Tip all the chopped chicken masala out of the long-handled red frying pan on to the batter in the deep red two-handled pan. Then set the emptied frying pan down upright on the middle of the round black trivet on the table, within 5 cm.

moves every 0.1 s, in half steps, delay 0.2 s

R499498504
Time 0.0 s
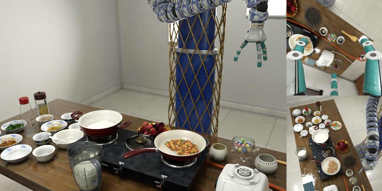C520 R630578573500600500585500447142t500418647i571541647m429541647e596506630

hold
R497500501500502500500
R496500499501506498500
R493502496499512496500e484506491
R489502490500518494500e475510488
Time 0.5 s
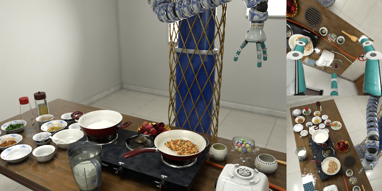C520 R629579573500600500584500446142t500418647i571541647m429541647e596506630

R482504486501522492500
R481506481501526492500
R478506478501532490500
R473506472502536488500
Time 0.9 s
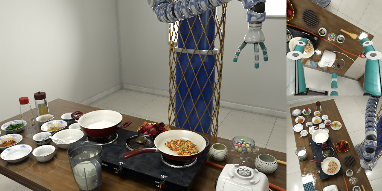C520 R627580569505600500576497436142t500418647i571541647m429541647e592508627

R464508467502542486500
R461508464503546484500e445530476
R454508460503552484500e441534474
R450504454504554482500e434534476
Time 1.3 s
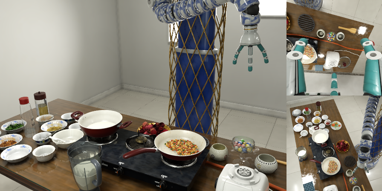C520 R622582564512599500558493419142t500418647i571541647m429541647e585511624

R444504452504558480500e434536476
R440508451505562478500
R433506449507566479500e421538477
R422510447509568480500e418542480
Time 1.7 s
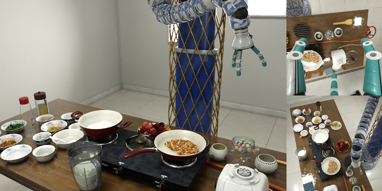C520 R613582555523597497525491404142t500418647i571541647m429541647e573516619

R414506447509570478500
R412504448510572476500
R403498448510574476500
R398500450511574474500
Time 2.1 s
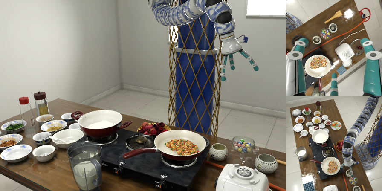C520 R601584546532594492487496401142t500418647i571541647m429541647e563521617

R392500452511574474500
R385500454511574472500
R381498457513574473500
R379498465514574471500
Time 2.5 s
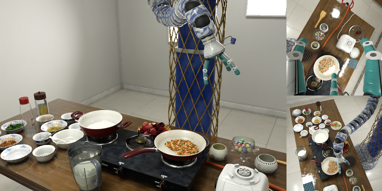C520 R580584535541589480440510421142t500418647i571541647m429541647e546524616

R374494467514574471500
R373496476514572471500
R373490478514570471500
R375490483512568470500
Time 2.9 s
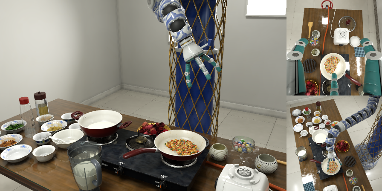C520 R557584528546583468415530457142t500418647i571541647m429541647e532517617

R373490488512566470500
R376486493512562470500
R379488498512560470500
R384484502509556471500
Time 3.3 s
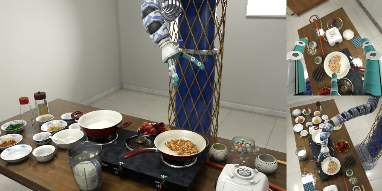C520 R535583525545577455413549496142t500418647i571541647m429541647e516511620

R393486505509552471500
R396486508509550473500
R402484510509546473500
R411486515506544475500
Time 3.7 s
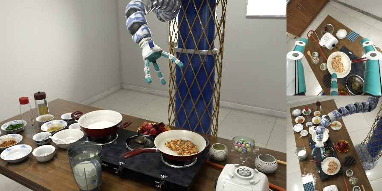C520 R515580525542572445427563527142t500418647i571541647m429541647e504509625

R417488517506540477500
R427488516505536478500
R434486514505532478500
R440488516504528480500
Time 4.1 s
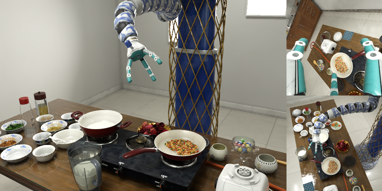C520 R501578527539569438444571544142t500418647i571541647m429541647e500511629

R449488515503524484500
R456488513502522486500
R465490512502518488500
R474492510501514490500
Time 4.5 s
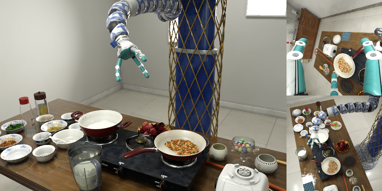C520 R489575529535566433463575554142t500418647i571541647m429541647e494513634

R480496510500510494500
R487496506501508496500
R494498504
hold
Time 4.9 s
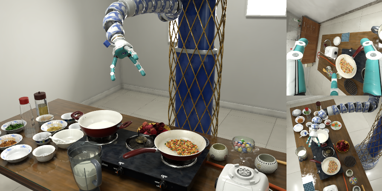C520 R484575530534564431471577557142t500418647i571541647m429541647e493514636

hold
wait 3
R505496504
hold
R505496504
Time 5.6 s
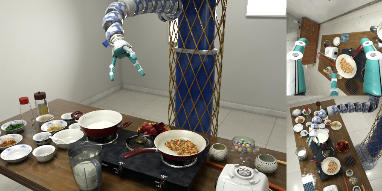C520 R484575531533565431472576558142t500418647i571541647m429541647e493514636

hold
R504498501
hold
hold
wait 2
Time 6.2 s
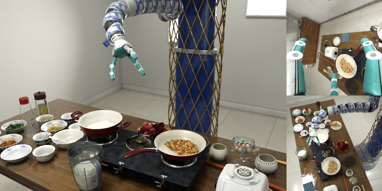C520 R484574531533565431472576558142t500418647i571541647m429541647e494514636

hold
Re503508499
R501504503
R503512503e501520498
R502520501e499526497
R502530501e497536497
R502538501e496542499
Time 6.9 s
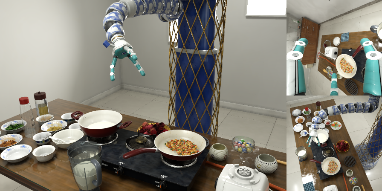C520 R484575531533565431472576558142t500418647i571541647m429541647e494515636

R501546503e496550499
R503552503e498558499
R503560503e497562497
R504568501e495564496
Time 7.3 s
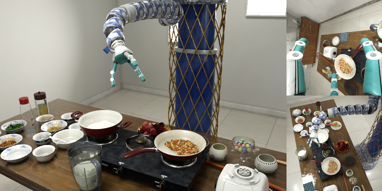C520 R484582531533565431472576558142t500418647i571541647m429541647e494522636

R502564501e494562498
R501560503e496560499
R501554503e496558499
R504556501e497558497
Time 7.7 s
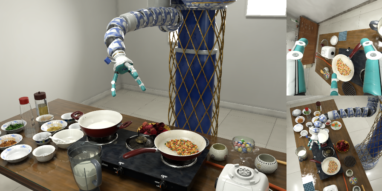C520 R484595531533565431472576558142t500418647i571541647m429541647e494536636

R504554501e497558497
R502554501e496558499
R501552503e496558499
R501554503e496558499
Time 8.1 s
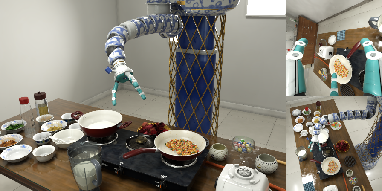C520 R484604531533565431472576558142t500418647i571541647m429541647e494544636

R503554503e498558499
R504552501e498556499
R504552501e499556497
R502552501e496556499
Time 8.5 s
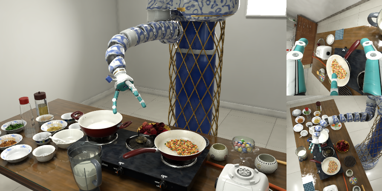C520 R484614531533565431472576558142t500418647i571541647m429541647e494554636

R501554503e496558499
R501554503e496558499
R502554501e496558499
R502552501e497556497
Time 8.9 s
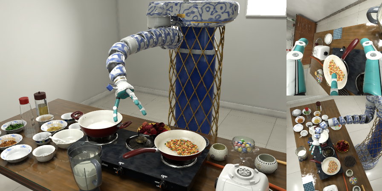C520 R484624531533565431472576558142t500418647i571541647m429541647e494563636

R502554501e496558499
R503554503e498558499
R503554503e498558499
R502554501e496558499
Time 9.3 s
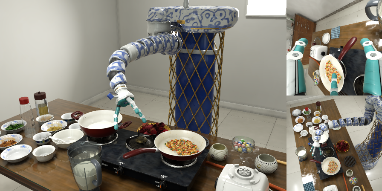C520 R484635531533565431472576558142t500418647i571541647m429541647e494576636

R502554501e496556499
R502554501e496556499
R501554503e498558499
R501554503e498558499
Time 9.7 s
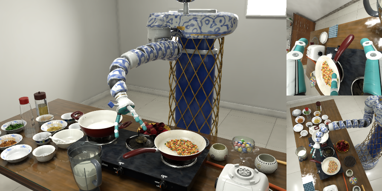C520 R484645531533565431472576558142t500418647i571541647m429541647e494586636

R502552501e498558499
R504548501e498554499
R502540501e500552500
R501532503e499544497
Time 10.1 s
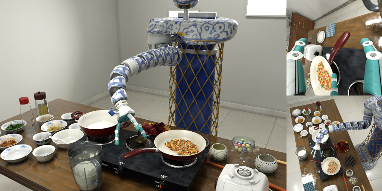C520 R484655531533565431472576558142t500418647i571541647m429541647e494596636

R502524501e501532498
R502516501
hold
R501502503
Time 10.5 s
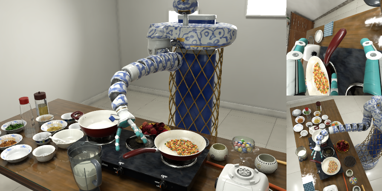C520 R484661531533565431472576558142t500418647i571541647m429541647e494602636

hold
hold
hold
R507506492t500507500i494497500m506497500e505520491
R513514479t500512500i490494500m510494500e509542480
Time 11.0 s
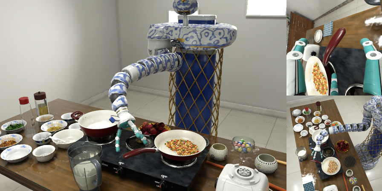C520 R484662531533565431472576558142t500418647i571541647m429541647e494602636

R521522469t500511500i490494500m510494500e511556472
R527526462499498497500t500509499i491495499m509495499e505556470
R531534457t500506500i491495500m509495500e505548470
R529536455t500505500i490495500m510494500e497534465
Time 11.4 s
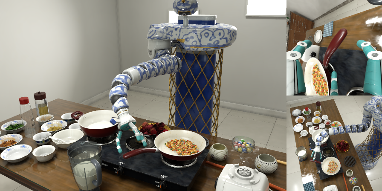C520 R486665527533565432471576558124t500430647i560535647m440535647e496610632

R528540452t500505500i490494500m510494500e495528463
R527540454t500507500i496498500m504498500e493528464
R525540456t500508500i496498500m504498500e492534466
R522540459t500508500i497498500m503498500
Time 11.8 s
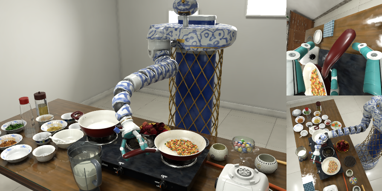C520 R491671518535564432472577558101t500438647i549528647m451528647e495615625

R520532464t500500501i494496500m506497500
R518530470t500511500i480488497m520488497
R514526475t500502500i500499500m501500500
R511520478t500499499i503502500m497502500
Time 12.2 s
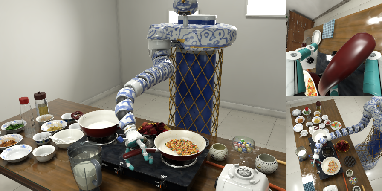C520 R495677512535564432472577558091t500445647i546526647m454526647e494619621

R510514482t500498500i510506501m490506501
R508510488
R508506494
hold
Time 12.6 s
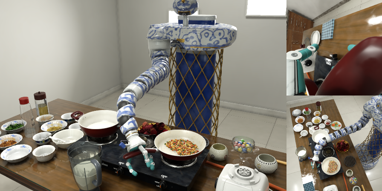C520 R497682507534564432472577558086t500446647i543525647m457525647e492623618

hold
hold
hold
hold
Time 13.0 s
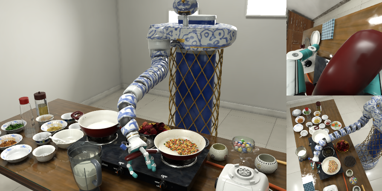C520 R498683506535564431472577558089t500448647i545526647m455526647e492624618

R499500502
hold
hold
hold
hold
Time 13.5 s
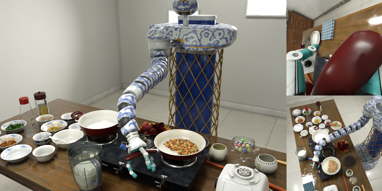C520 R497683506534564431472577557089t500448647i545526647m455526647e492625618

Rt500512503i496498503m504497503
Rt500535504i486494507m513492507
Rt500557498i474489508m524485508
Rt500568484i470487505m527484505
Rt500550481i479491502m520488502
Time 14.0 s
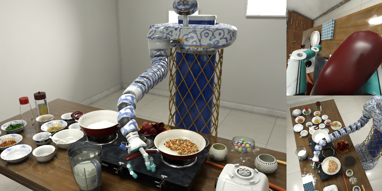C520 R497683506534564431472577557075t500461650i542525650m458524650e491625618

hold
Rt500511492i495498500m506496500
Ri498499500m502498500
Rt500508493i497498499m503498499
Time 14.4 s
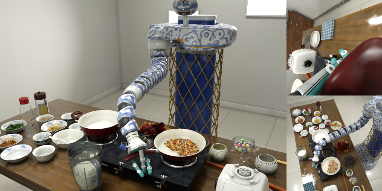C520 R497683506535564431472577558028t500526637i515514656m483510656e491625618

Rt500510492m505497498
Rt500511490i498499499m501499499
Rt500510491m497501500
Rt500511490i499500500m494502501
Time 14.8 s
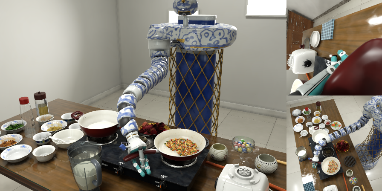C520 R497683506534564431472577557022t500528635i512512655m490505655e491625618

Rt500510490i498499500m493503501
Rt500512488i499499500m493503500
R501498503t500513487i500500501m493503500
Rt500511489m494503499
R501490503t500511489i501501500m495502500e497500501
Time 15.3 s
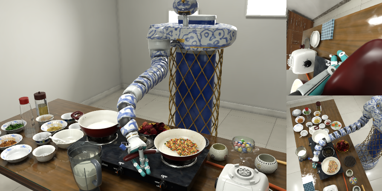C520 R497683506534564431472577558026t500533631i511511655m488507655e491625618

R502478501i499499500m493503501e496488499
R502462501t500513487m491504502e496472499
R501452503i502501500m499499501e494458500
R504442506t500515484i503501500m502496500e494444498
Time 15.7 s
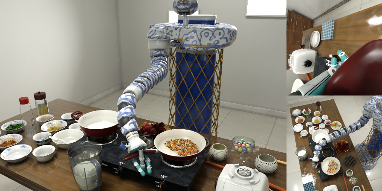C520 R497682506534564431471577557029t500530633i512512655m483510654e492624618

R506436506t500516483i501500500m504493499
Rt500515484i503502500m502493499e485454495
R503468509m501493500e480464496
R503460509e480460498
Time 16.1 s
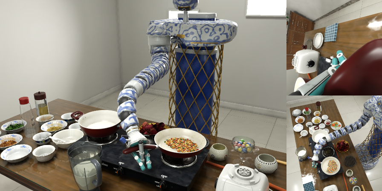C520 R497672505533563430469578555030t500534629i510510655m483512655e494615618

R503448509i505503500m500493500e480446498
R506440508i506503500m501492499e478438495
R504440508i506504500e477436494
R503452509t500514485i507504500m501492499e478448495
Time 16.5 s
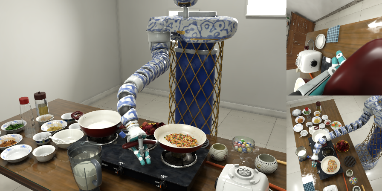C520 R497667505532563429469578555029t500533631i509510655m483511656e494610618

R503452509i507504500m501492499e476444496
R505448510i507504499e478444497
R503440509i505503499e478436495
R503446509i503501499e478444495
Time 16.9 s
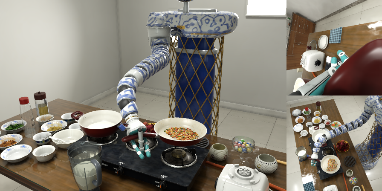C520 R497659505532563429469578555029t500531633i512512655m484509656e494602618

R503458509t500516482i503501499e476454496
R503468509t500517482i501501500e476466496
R503478509t500516482i500500501e476476496
Re476482496
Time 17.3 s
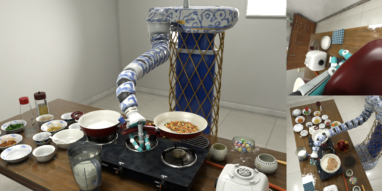C520 R497650505532563429469578555034t500534630i517515653m484508656e494592618

Ri498499501
hold
R505492510i498499500m500495498
Ri498499500
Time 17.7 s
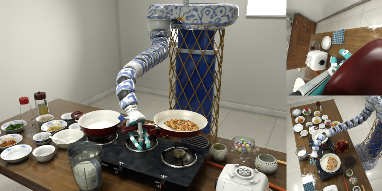C520 R497649505532563429469578555033t500534630i517515655m484508656e493592618

R505492510i498499500m500495498
R494492517506502494500i497499500
R481490525506504494500i497498500m498496500e487480508
R467488538507506492500m497497501e487482515
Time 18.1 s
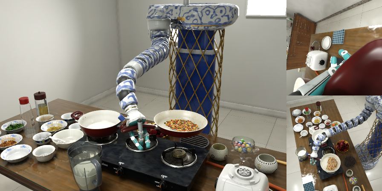C520 R497649505532563429469578555031t500534630i515514655m486507654e494591618

R456488545509508492500i497498500m497497501e481476519
R443486553509510492500i497498500
R435486559509510492500i498499500m500495500
R423484568509512492500i499499500m502494499e467466536
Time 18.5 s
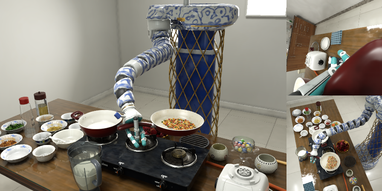C520 R489647511529563428471578556031t500534630i512512655m483509655e495590623

R417482574510514495500t500514484m503494499
R411480578510514495500
R404480580510516495500i503501501m502494499
R402480582510516495500m502494499
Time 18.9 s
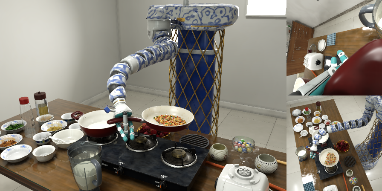C520 R475645522522564426475577559030t500534629i511512655m484508656e492585632

R404480580510514495500i501500500
R428482561508510494500t500512486e464504528
R456488538i499499499
R481494519t500512487i502501500m501495499
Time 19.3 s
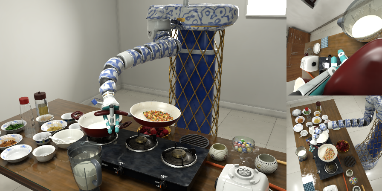C520 R457642536514565425479576562030t500535628i512512656m485508656e488583641

R490496511507502492500i503502500
R490494511507504492500t500511488m500495499
R481492513505506491500t500513486
R479492512t500514485i505504500
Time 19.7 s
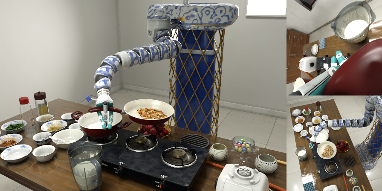C520 R453642539513566426479575563025t500532631i508509655m486508655e487585642

R478494516505504491500i506504500
R490496518t500513486i507504500m499495499
R496496518
R489496520i506503499e463596522
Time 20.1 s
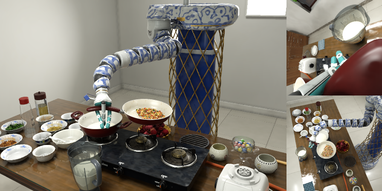C520 R450641540511566425480575563027t500533630i509511655m486508655e486584643

R477496524504504493500t500514485i503501499e456608526
R479496525t500515484i503501499m499496500e455608528
R494482519506500494500t500515484i502501500m499496500e458576524
R505488518i501501501e460554521
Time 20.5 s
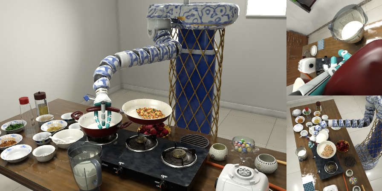C520 R447642542510566425481575564030t500533631i515513653m486508655e485592645

R501492517i500500501m501494499e463530511
R500496513t500515484i499500501e467512506
R498496508503500490500i498500501e475502498
R487490515503502490500t500516483i498499501e467504506
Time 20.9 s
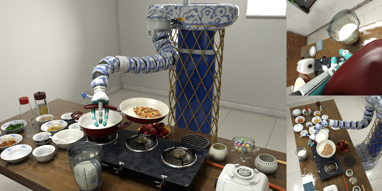C520 R446640545509567426480574565031t500531632i517514654m485508655e480601649

R467490531504506493500t500516483i498499500m500495500e451516520
R442488548504508493500e432520535
R426484560506508496500i498499500m500495500e414522544
R416480565504508495500t500516482i498498500m500495500e407516546
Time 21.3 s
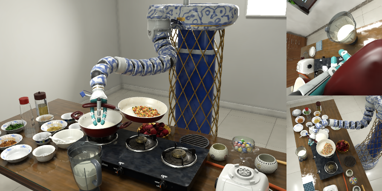C520 R442639547507567426481574565030t500531632i515514655m485507655e477604652

R413482568506508496500t500516482i497498500m502494499e417504542
R408480571506510496500t500516482m502494499e433488537
R402476573506510496500t500514484i498498500e441478533
R400474575505510497500i499499500m505492497e443476532
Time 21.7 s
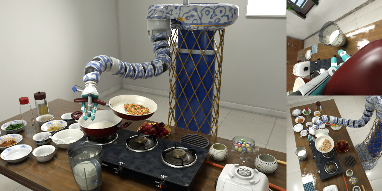C520 R428637558500567426482573566032t500535629i513513655m484509656e463609663

R398470574506510500500m500494498e443472526
R398468574506510500500m502493498e444470524
R399464572506510502500t500516482m496497500
R399462572508508502500m498496500
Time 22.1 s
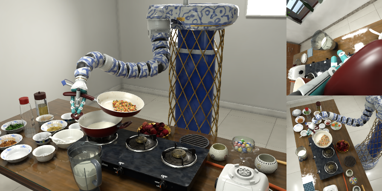C520 R407632572491568427483571568027t500533630i512512655m487506654e451607674

R401458571509508505500m497497500
R401452566510506509500t500517481i501500500
R408442556510506514500
R416432546513504519500t500517480i501501500
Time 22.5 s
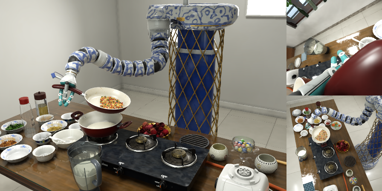C520 R388626584482569430481568571027t500532632i512512655m486507655e444602678

R435430531514502521500t500516481m499495500e466456483
R458432520514502521500m500495500e466470481
R477440513511502518500t500514483m499496500e478478484
R489452509510502514500t500513484e491480482
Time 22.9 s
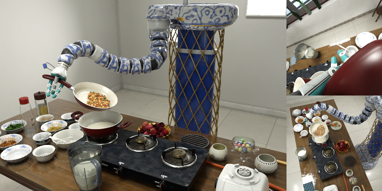C520 R373616592469569434471559575032t500537627i513512655m485508655e439597678

R498460506510500509500t500513485e502476482
R501470504508500507500t500513485
R504478501t500512486
hold
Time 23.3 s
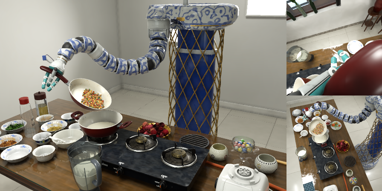C520 R371608593460567438464550578030t500534630i513513655m484508656e438597677

hold
hold
R503492503i500499500
hold
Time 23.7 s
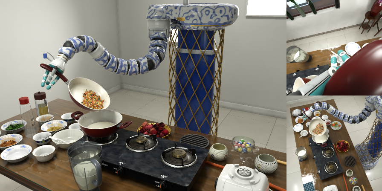C520 R371607593458566438462549579032t500536628i513513655m484508656e439597677

hold
R503494503
R503494503504500493500t500512487
R502486501505500497500m500497499
R501476498506498502500t500512487
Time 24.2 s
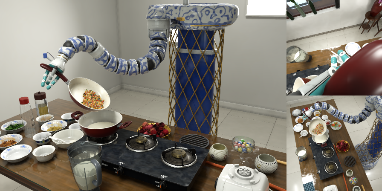C520 R371607593458566438462549579031t500536628i513512655m484508656e439597677

R502466494508498509500t500514485
R504460495510498514500m501496499
R511452493513498519500t500515484
R518446491513496523500t500514484m502496499
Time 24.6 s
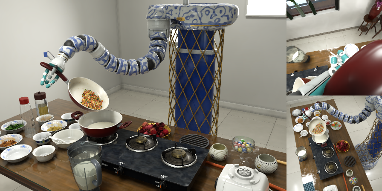C520 R371604592454564439458544579029t500532631i513512655m485508655e440596674

R529442488514496528500
R540440486515498532500
R553442486516500535500t500512486
R560448484517500533500t500511488m500497500
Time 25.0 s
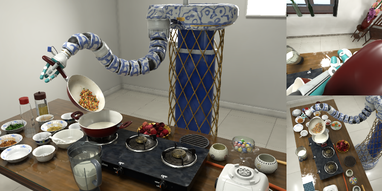C520 R373595590443558442448530580029t500536628i513512655m487506654e446596671

R570450479517500533500
R578452475517500533500m499498501
R585460473517500531500t500514485m497499501
R590464470517500531500m497499501
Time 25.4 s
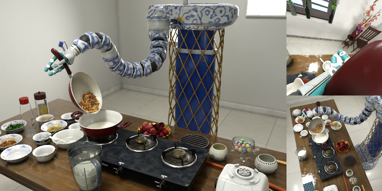C520 R384586586430547446443510582027t500532632i513512655m487506655e456599666

R590470470517500531500m503496499
R587476472516500528500t500516482m505495498e576520449
R583480472514500528500t500516482m498500500
R580484473515500526500
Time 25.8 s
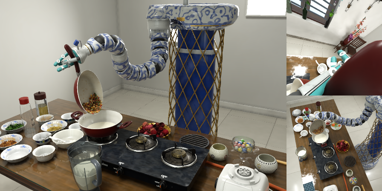C520 R399580581421534449443491582028t500532632i513512655m485507656e469604660

R583488470516498528500t500512486m495502501
R583490472516498528500t500510488m497501500
R585492473516498528500t500510489
R585492471514498528500e570530472
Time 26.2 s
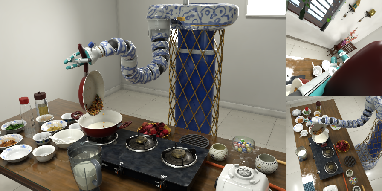C520 R412578576416522450446475580033t500537627i512513655m483507656e480611656

R588496470516496528500t500509490i501499501e567536474
R588502468516496528500m501500500e568536480
R588508468516496528500
R590510470515498530500i502499500
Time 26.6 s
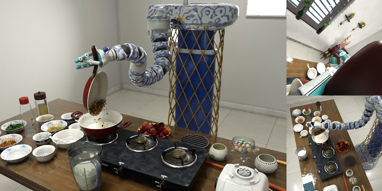C520 R427577570414510450450461577033t500534629i514514656m483508655e492618653

R587510472515498530500m501500500
R585514471517496531500m501500500
R583520470517496531500i499497500m501500500
R581524472517498531500t500510489
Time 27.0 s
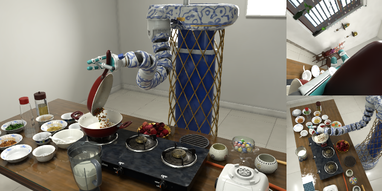C520 R442579565414497449458447574033t500535628i515514656m484508655e503625652

R583526472517498531500t500509490
R583528472517498531500i500497500m501499500e552548494
R580534473517498531500t500509490i498496499e553548498
R578540473517498533500i499497499
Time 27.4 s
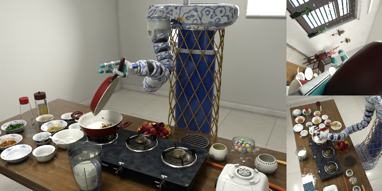C520 R456584559417486447467435568033t500535628i514514656m485508656e513633652

R573548471517500533500i499496499
R567556469517500531500i501497500m499500500
R545532483t500508491i500497500m499501500
R525512495509498511500t500508492
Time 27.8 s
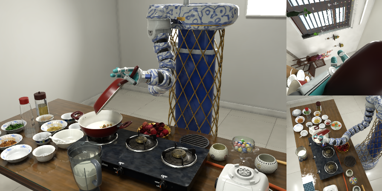C520 R470591554421474445480426564030t500535628i512512655m485508656e522641652

R506500500i500497499
Rt500507492i501497500
R500496500508500502500t500509490i501497500
Ri502497500m501499500
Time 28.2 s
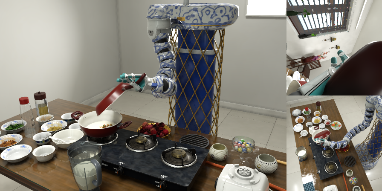C520 R474594553422470444484424563028t500532632i512512655m484508656e523643653

Rt500506494
Rt500504496
Rt500504496
Rt500504496m499500500
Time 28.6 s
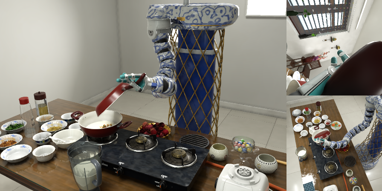C520 R474594553422471444484423562030t500535628i512512655m485508656e523642652

Rt500503497m499500500
Rt500502498
Rt500504496
Rt500502498
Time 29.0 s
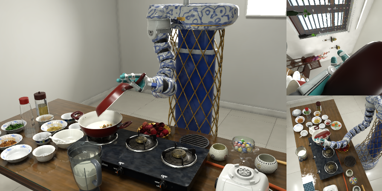C520 R474594553422471444484423562029t500533630i512512655m485508656e523642652

Rt500502498i502498500
hold
Rt500502499i501497500
Rt500507493i500497500
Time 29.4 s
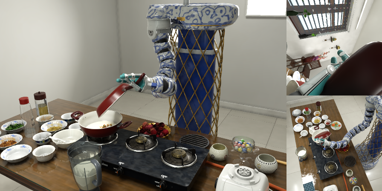C520 R474594553422471444484423562028t500531631i513512655m484508656e523642653

Ri500496500
Rt500508492i501496500
Rt500508492
Rt500507494i502496500
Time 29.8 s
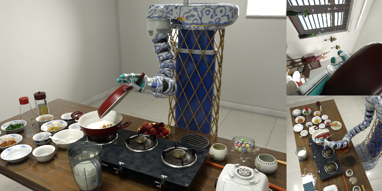C520 R474594553422471444484423562029t500532630i512513655m484508656e523642652

hold
Rt500508492
Rt500505495
hold
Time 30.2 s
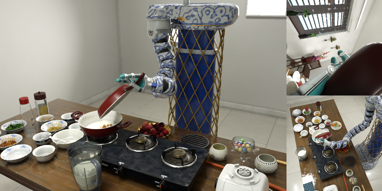C520 R474594553422471444484423562028t500530633i512513655m484508656e523642652

Rt500505495i502496501
hold
Ri502495500
Ri504496500
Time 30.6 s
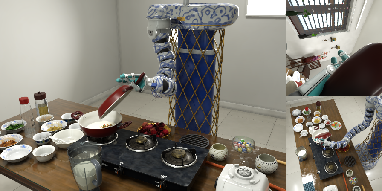C520 R474594553422471444484423562029t500531632i514514656m484508656e523642653

hold
Ri501495500
hold
Ri499494499
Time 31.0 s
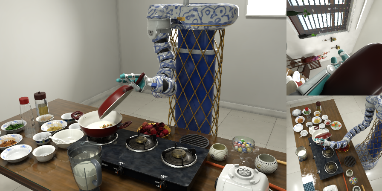C520 R474594553422471444484423562030t500531631i515513656m484508656e523642652

R502498501i501496500
Ri502496500e497490503
Ri501495500e496486505
Ri502496500e498480508
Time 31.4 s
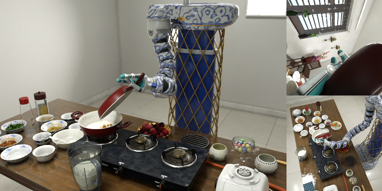C520 R474594553422471444484423562029t500531632i514513656m484508656e523642653

Re495480509
Ri501497500
Re498482506
Re499478510
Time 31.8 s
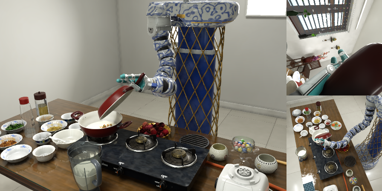C520 R474594553422471444484423562029t500531632i515513656m484508656e523640654

R502496501i500496499e499470510
Re498470512
Re501470511
Ri499495498e501470509
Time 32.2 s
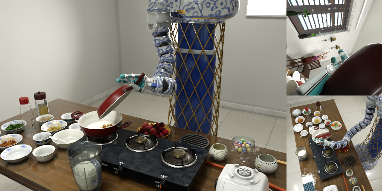C520 R474594553422471444484423562029t500530632i515513656m484508656e524637655

Ri499495499e503468509
Ri498495498e501468509
Ri499495499e504468508
Re502470507
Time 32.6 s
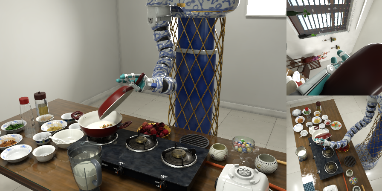C520 R474594553422470444484424563026t500530632i511511654m484508656e525631657

Re504470506
Ri501497500e504468506
Re504470506
R502496501i502497501
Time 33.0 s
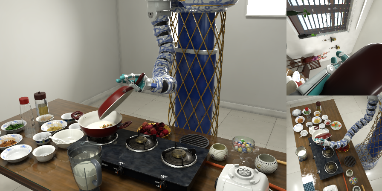C520 R474594553422470444484423562025t500530632i509510653m484508656e526626658

Ri502497501e501474503
Ri502497501
R502494501i503498501e501474503
Ri505499501
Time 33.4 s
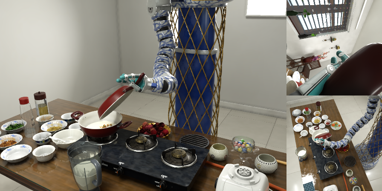C520 R474594553422471444484423562026t500530632i509510654m484508656e527624659

Ri505499501
hold
Re497488501
hold
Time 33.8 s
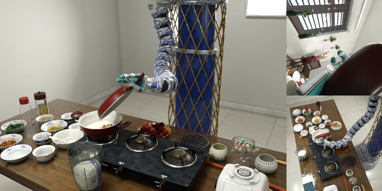C520 R474594553422471444484423562028t500530632i513513655m484508656e528621659

hold
Ri502496500
hold
Ri501496500
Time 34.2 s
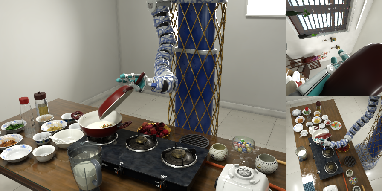C520 R474594553422471444484423562029t500530632i514513656m484508656e529620659

R502494501
R502488501
R502474501i500495500e494478500
R500458500e495458503
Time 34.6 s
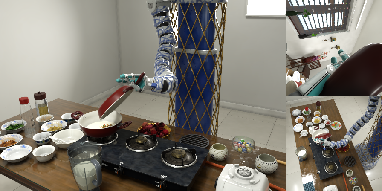C520 R474594553422471444484423562029t500530632i514513656m484508656e529620659

R500442500i501496500e494444500
R502432501i502496500e494438500
R502432501i501496500e494438500
R502436501i502496500e494440500
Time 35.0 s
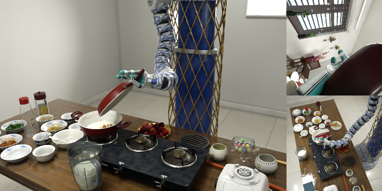C520 R474586553422471444484423562029t500530632i514513656m484508656e529611659

R502442501e494442500
R502442501i499494499e496444501
R502444501i499494499e496444501
R502442501i501496499e494442500
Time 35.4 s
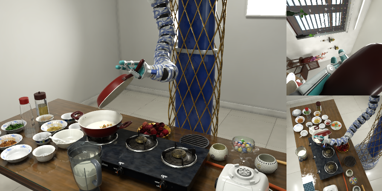C520 R474576553422471444484423562029t500530632i514513656m484508656e528601659

R502446501e496444501
R502456501i503497500e497450501
Re497468501
R502488501i504497499
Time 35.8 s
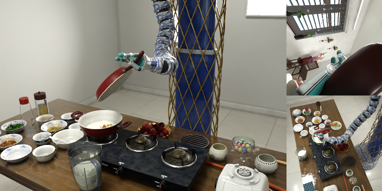C520 R474567553422471444484423562026t500530632i511511655m484508656e529594659

hold
Ri504498499
Ri505498499
Ri503497498
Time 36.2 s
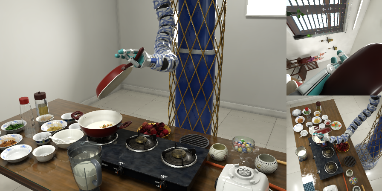C520 R474565553422471444484423562026t500530632i511511655m484508656e529590659

Ri504498499
R499494502i503498500
R496486505505500497500
R493478508504500493500
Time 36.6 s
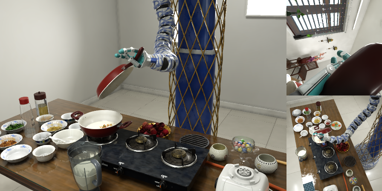C520 R474564553422471444484423562027t500530632i512511652m484508656e529590659

R492470510504500489500i502497501
R487466513502500486500
R482456515500500481500i501497501
R479450518499500477500i501497501
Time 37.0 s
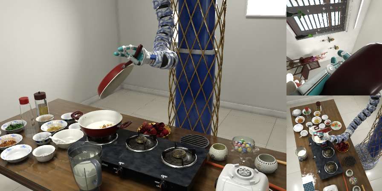C520 R473562554421474444480425563028t500530632i513512653m484508656e527589659

R472446520497502472500
R467444523496502467500i500497501
R465444524495502463500
R463450524496500461500e466446487
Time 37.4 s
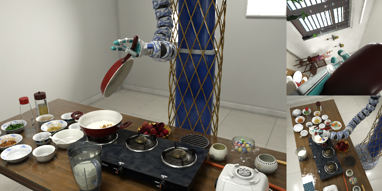C520 R468554558417486445467433566028t500530632i514512655m484508656e522584659

R462456521495502458500
R460466519495502458500
R461474517493502456500
R462484513495502456500i499497500
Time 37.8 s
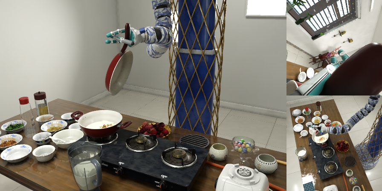C520 R461546561416504445452447570028t500530632i514512656m484508656e516575657

R466488508493502456500
R472500501494504454500i498497500
R480514498494508454500i500499500
R492526493493510456500i499499500
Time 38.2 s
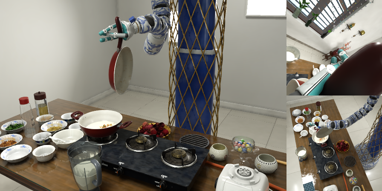C520 R454545563419522445441467574028t500530632i514511656m484508656e511569654

R501536490493514456500
R509542490491516457500i498500499m501500500
R520550492491518457500i499501500
R527558496491518457500i502502500
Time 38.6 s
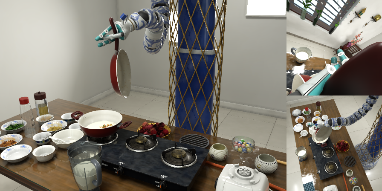C520 R452551562424538448440489579028t500532631i513510656m484508656e513565649

R532566500488520458500i499500499
R538572506488520458500i494497498m499499500
R540576513486520460500i501502499
R543580518484520459500i505504500
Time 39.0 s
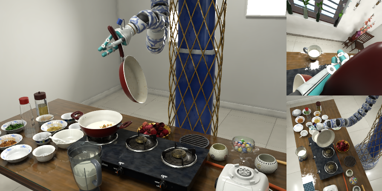C520 R456561561428550451447507585027t500532631i511510655m485509656e516566647

R543586522481518460500i506505500
R542590526479516460500i506505500m499497499
R541594528478514459500i505504499
R538598531476514458500m499497499
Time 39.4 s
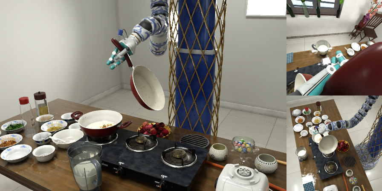C520 R464579564435560452463530588027t500532631i510511655m485510656e522575652

R539602529473512460500i506504501m500496499
R540598526471510461500i508505502m498497500
R543600524468508462500i501500501m497497501
R546604521468508462500i498498500e520566574
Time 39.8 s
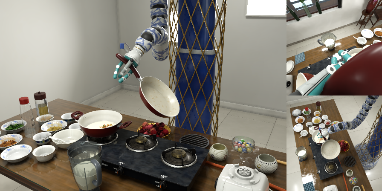C520 R471597568445564447478550584031t500532631i516515654m486509655e526586663

R549606518466506464500i495497499
R551606517465506465500i496497500m500495499e538560571
R550596514468506469500i497498500m501494499e560542562
R549584512471506472500e571522548
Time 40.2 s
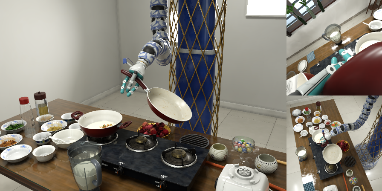C520 R479616571454562437493569572032t500532631i515514655m483510656e532599676

R546572509473506474500i498499499m500494500e570504536
R544566508476506477500i498499499e566494530
R542558507477504480500i498498499e558486523
R541550505477504480500i500500501m501492498e547482517
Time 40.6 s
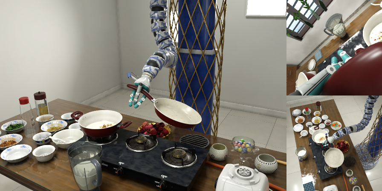C520 R487632573458556429505580560029t500532631i512512655m484510656e545602684

R540550507479504481500m503491498e539480515
R537542508481506481500m501492498e533478509
R535538507481506481500m498494499e528478505
R534536507481506481500i501500500m497495500e523478501
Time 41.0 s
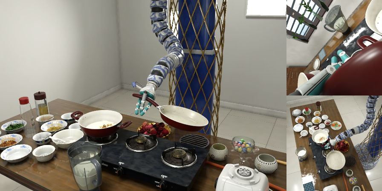C520 R493642573459550424511586550027t500532631i512512655m487508655e553599687

R532536504481508481500m496495500
R534538505484506484500i501501500
R535538507486506485500
R539538509487506487500m497494500
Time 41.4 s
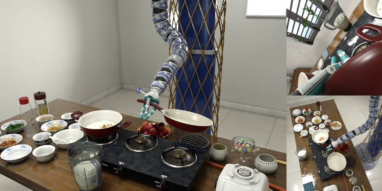C520 R498648575459545421518589541028t500532631i513512655m485508655e558595686

R539538510487508487500
R541538511487506487500
R540536513487506487500
R543534529489510490500m499494499e530530524
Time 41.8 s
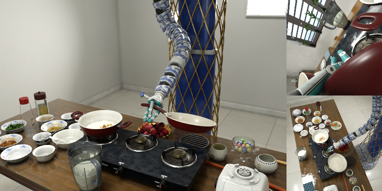C520 R503653577456541420523591534029t500532631i513513655m484508656e561593685

R548528547488518492500e551518531
R552524567489524494500e568510537
R555522589492528493500e581500543
R555518604494534494500e588490547
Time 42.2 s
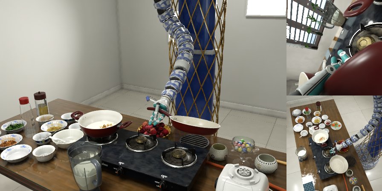C520 R509659581452537421527592527029t500531631i513513655m485508655e568597688

R554516612496536492500
R553518614498538493500
R551518607498536493500
R549518596498536493500
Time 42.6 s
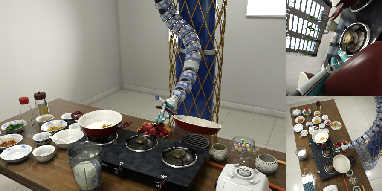C520 R519663601437536432532593519029t500531631i513513655m485508655e586595698

R549520589499534491500e566470505
R553522595499536491500e568470497
R562526600497538489500m499495500e569474495
R568530602497540489500e565480500
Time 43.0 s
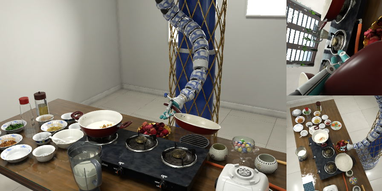C520 R527668619425538446536592514029t500531631i513513655m485508655e599592700

R572536601498540487500e556492508
R571544599500536481500m499494499e548490514
R571552599499534477500e541488516
R564558594500528475500e534492519
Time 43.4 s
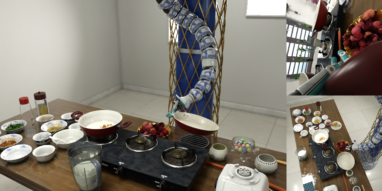C520 R539674638416542465542590507029t500531631i513513655m484509656e609590701

R558558588499524477500e526498523
R548554579498518480500e521504526
R540548570495514484500e519506525
R531540559494512487500
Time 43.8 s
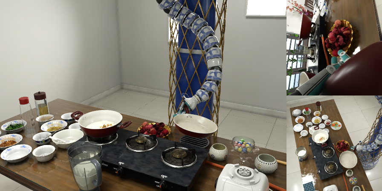C520 R550685656417553480553585503028t500531631i513513655m485508655e614591704

R526534550493508489500
R519526540492506491500
R513520532
R508512520494502494500m497494500
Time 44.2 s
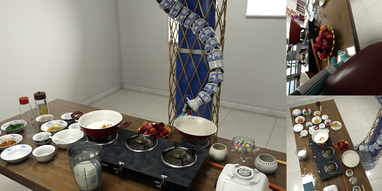C520 R555693667419557486558582500028t500531631i513513655m485508655e617594708

R504504508493502496500
hold
hold
hold
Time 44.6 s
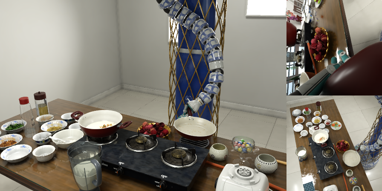C520 R557695670420558487559581500029t500531631i513513655m484509656e617595709

Rm499493499
R502502501493500496500
R503514499494498494500
R501522498494498492500e491512516
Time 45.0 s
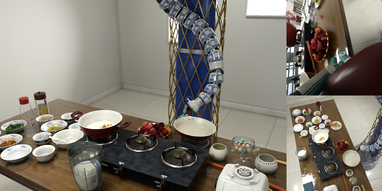C520 R557695670420558488559581499029t500531631i513513655m485508656e617595708

R501526498494498492500e487516519
R501524496494498492500e488514517
R503522497494498492500e489512513
R503518499494498492500
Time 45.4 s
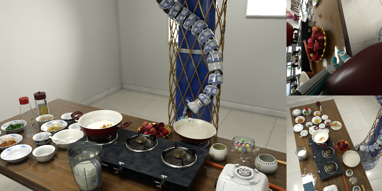C520 R556699670421560488561579501028t500531631i513513655m485508655e615597709

R500516500494498492500
R498514499494498492500
R498512499494498494500
R498508499
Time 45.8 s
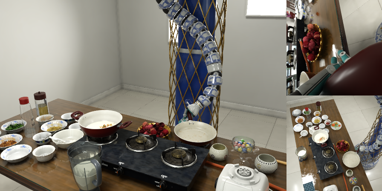C520 R557704669424564488564577503028t500531631i513513655m485508655e612600708

hold
hold
hold
Rt500502499m499500500
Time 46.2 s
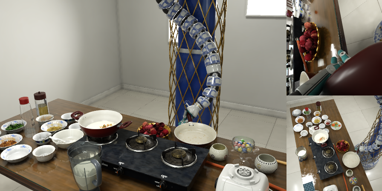C520 R557705669424564488564576504028t500531631i513513655m485508655e612601708

Rt500488510i509504502m491505502
Rt500458522i528513501m472515501
R502498501t500429520i544521496m457522496
Rt500408504i542520492m458522493
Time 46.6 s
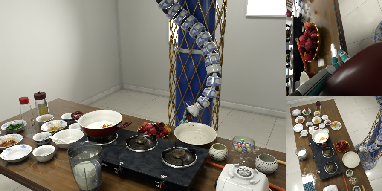C520 R557705669425565488565576504029t500521640i518515657m482514656e612601708

Rt500432496i536518489m466519490
Rt500457491i522512490m480511492
Rt500481492
Rt500490495
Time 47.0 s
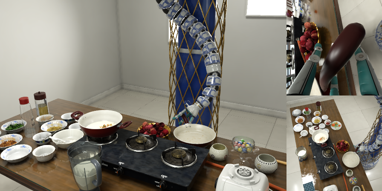C520 R557705669425565486565576502118t500437655i559534653m440535652e612601710

R503498499
R512490502t500498499
R524480504
R535468507
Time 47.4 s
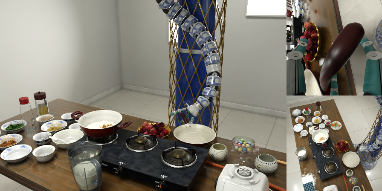C520 R557705669425565486565576501142t500418647i570541647m430541647e612600710

R546460509e543454497
R558452510e553442492
R563446512e557434487
R561446512e552436488
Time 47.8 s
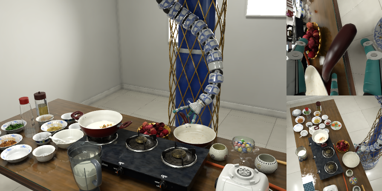C520 R564699670426565485566575501142t500418647i571541646m429541647e620592710

R562448510e549438486
R552454508e542450488
R546460509e535454490
R534468507
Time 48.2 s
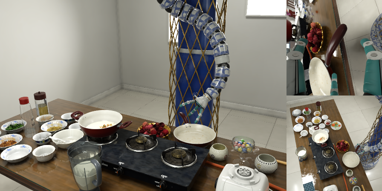C520 R573691672426565485566575501142t500418647i571541646m429541647e627584709

R526476504
R516484503
hold
hold
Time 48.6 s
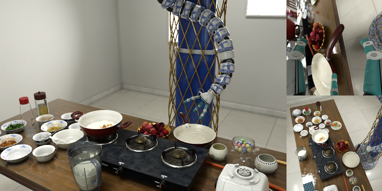C520 R580685674426565485566575501142t500418647i571541646m429541647e632577708

R500500500
hold
hold
hold
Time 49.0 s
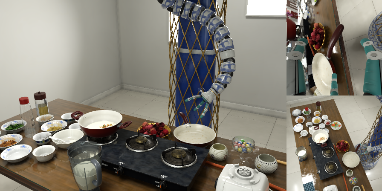C520 R581684674425565486565576501142t500418647i571541646m429541647e633576708

R498500499
hold
hold
hold
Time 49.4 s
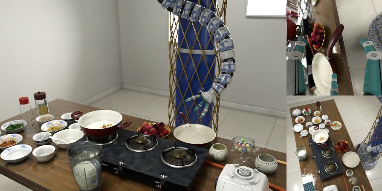C520 R581684674425565486565576501142t500418647i571541646m429541647e633576708

hold
hold
hold
hold
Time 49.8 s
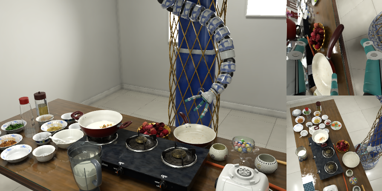C520 R581684674425565486565576501142t500418647i571541646m429541647e632576708

done
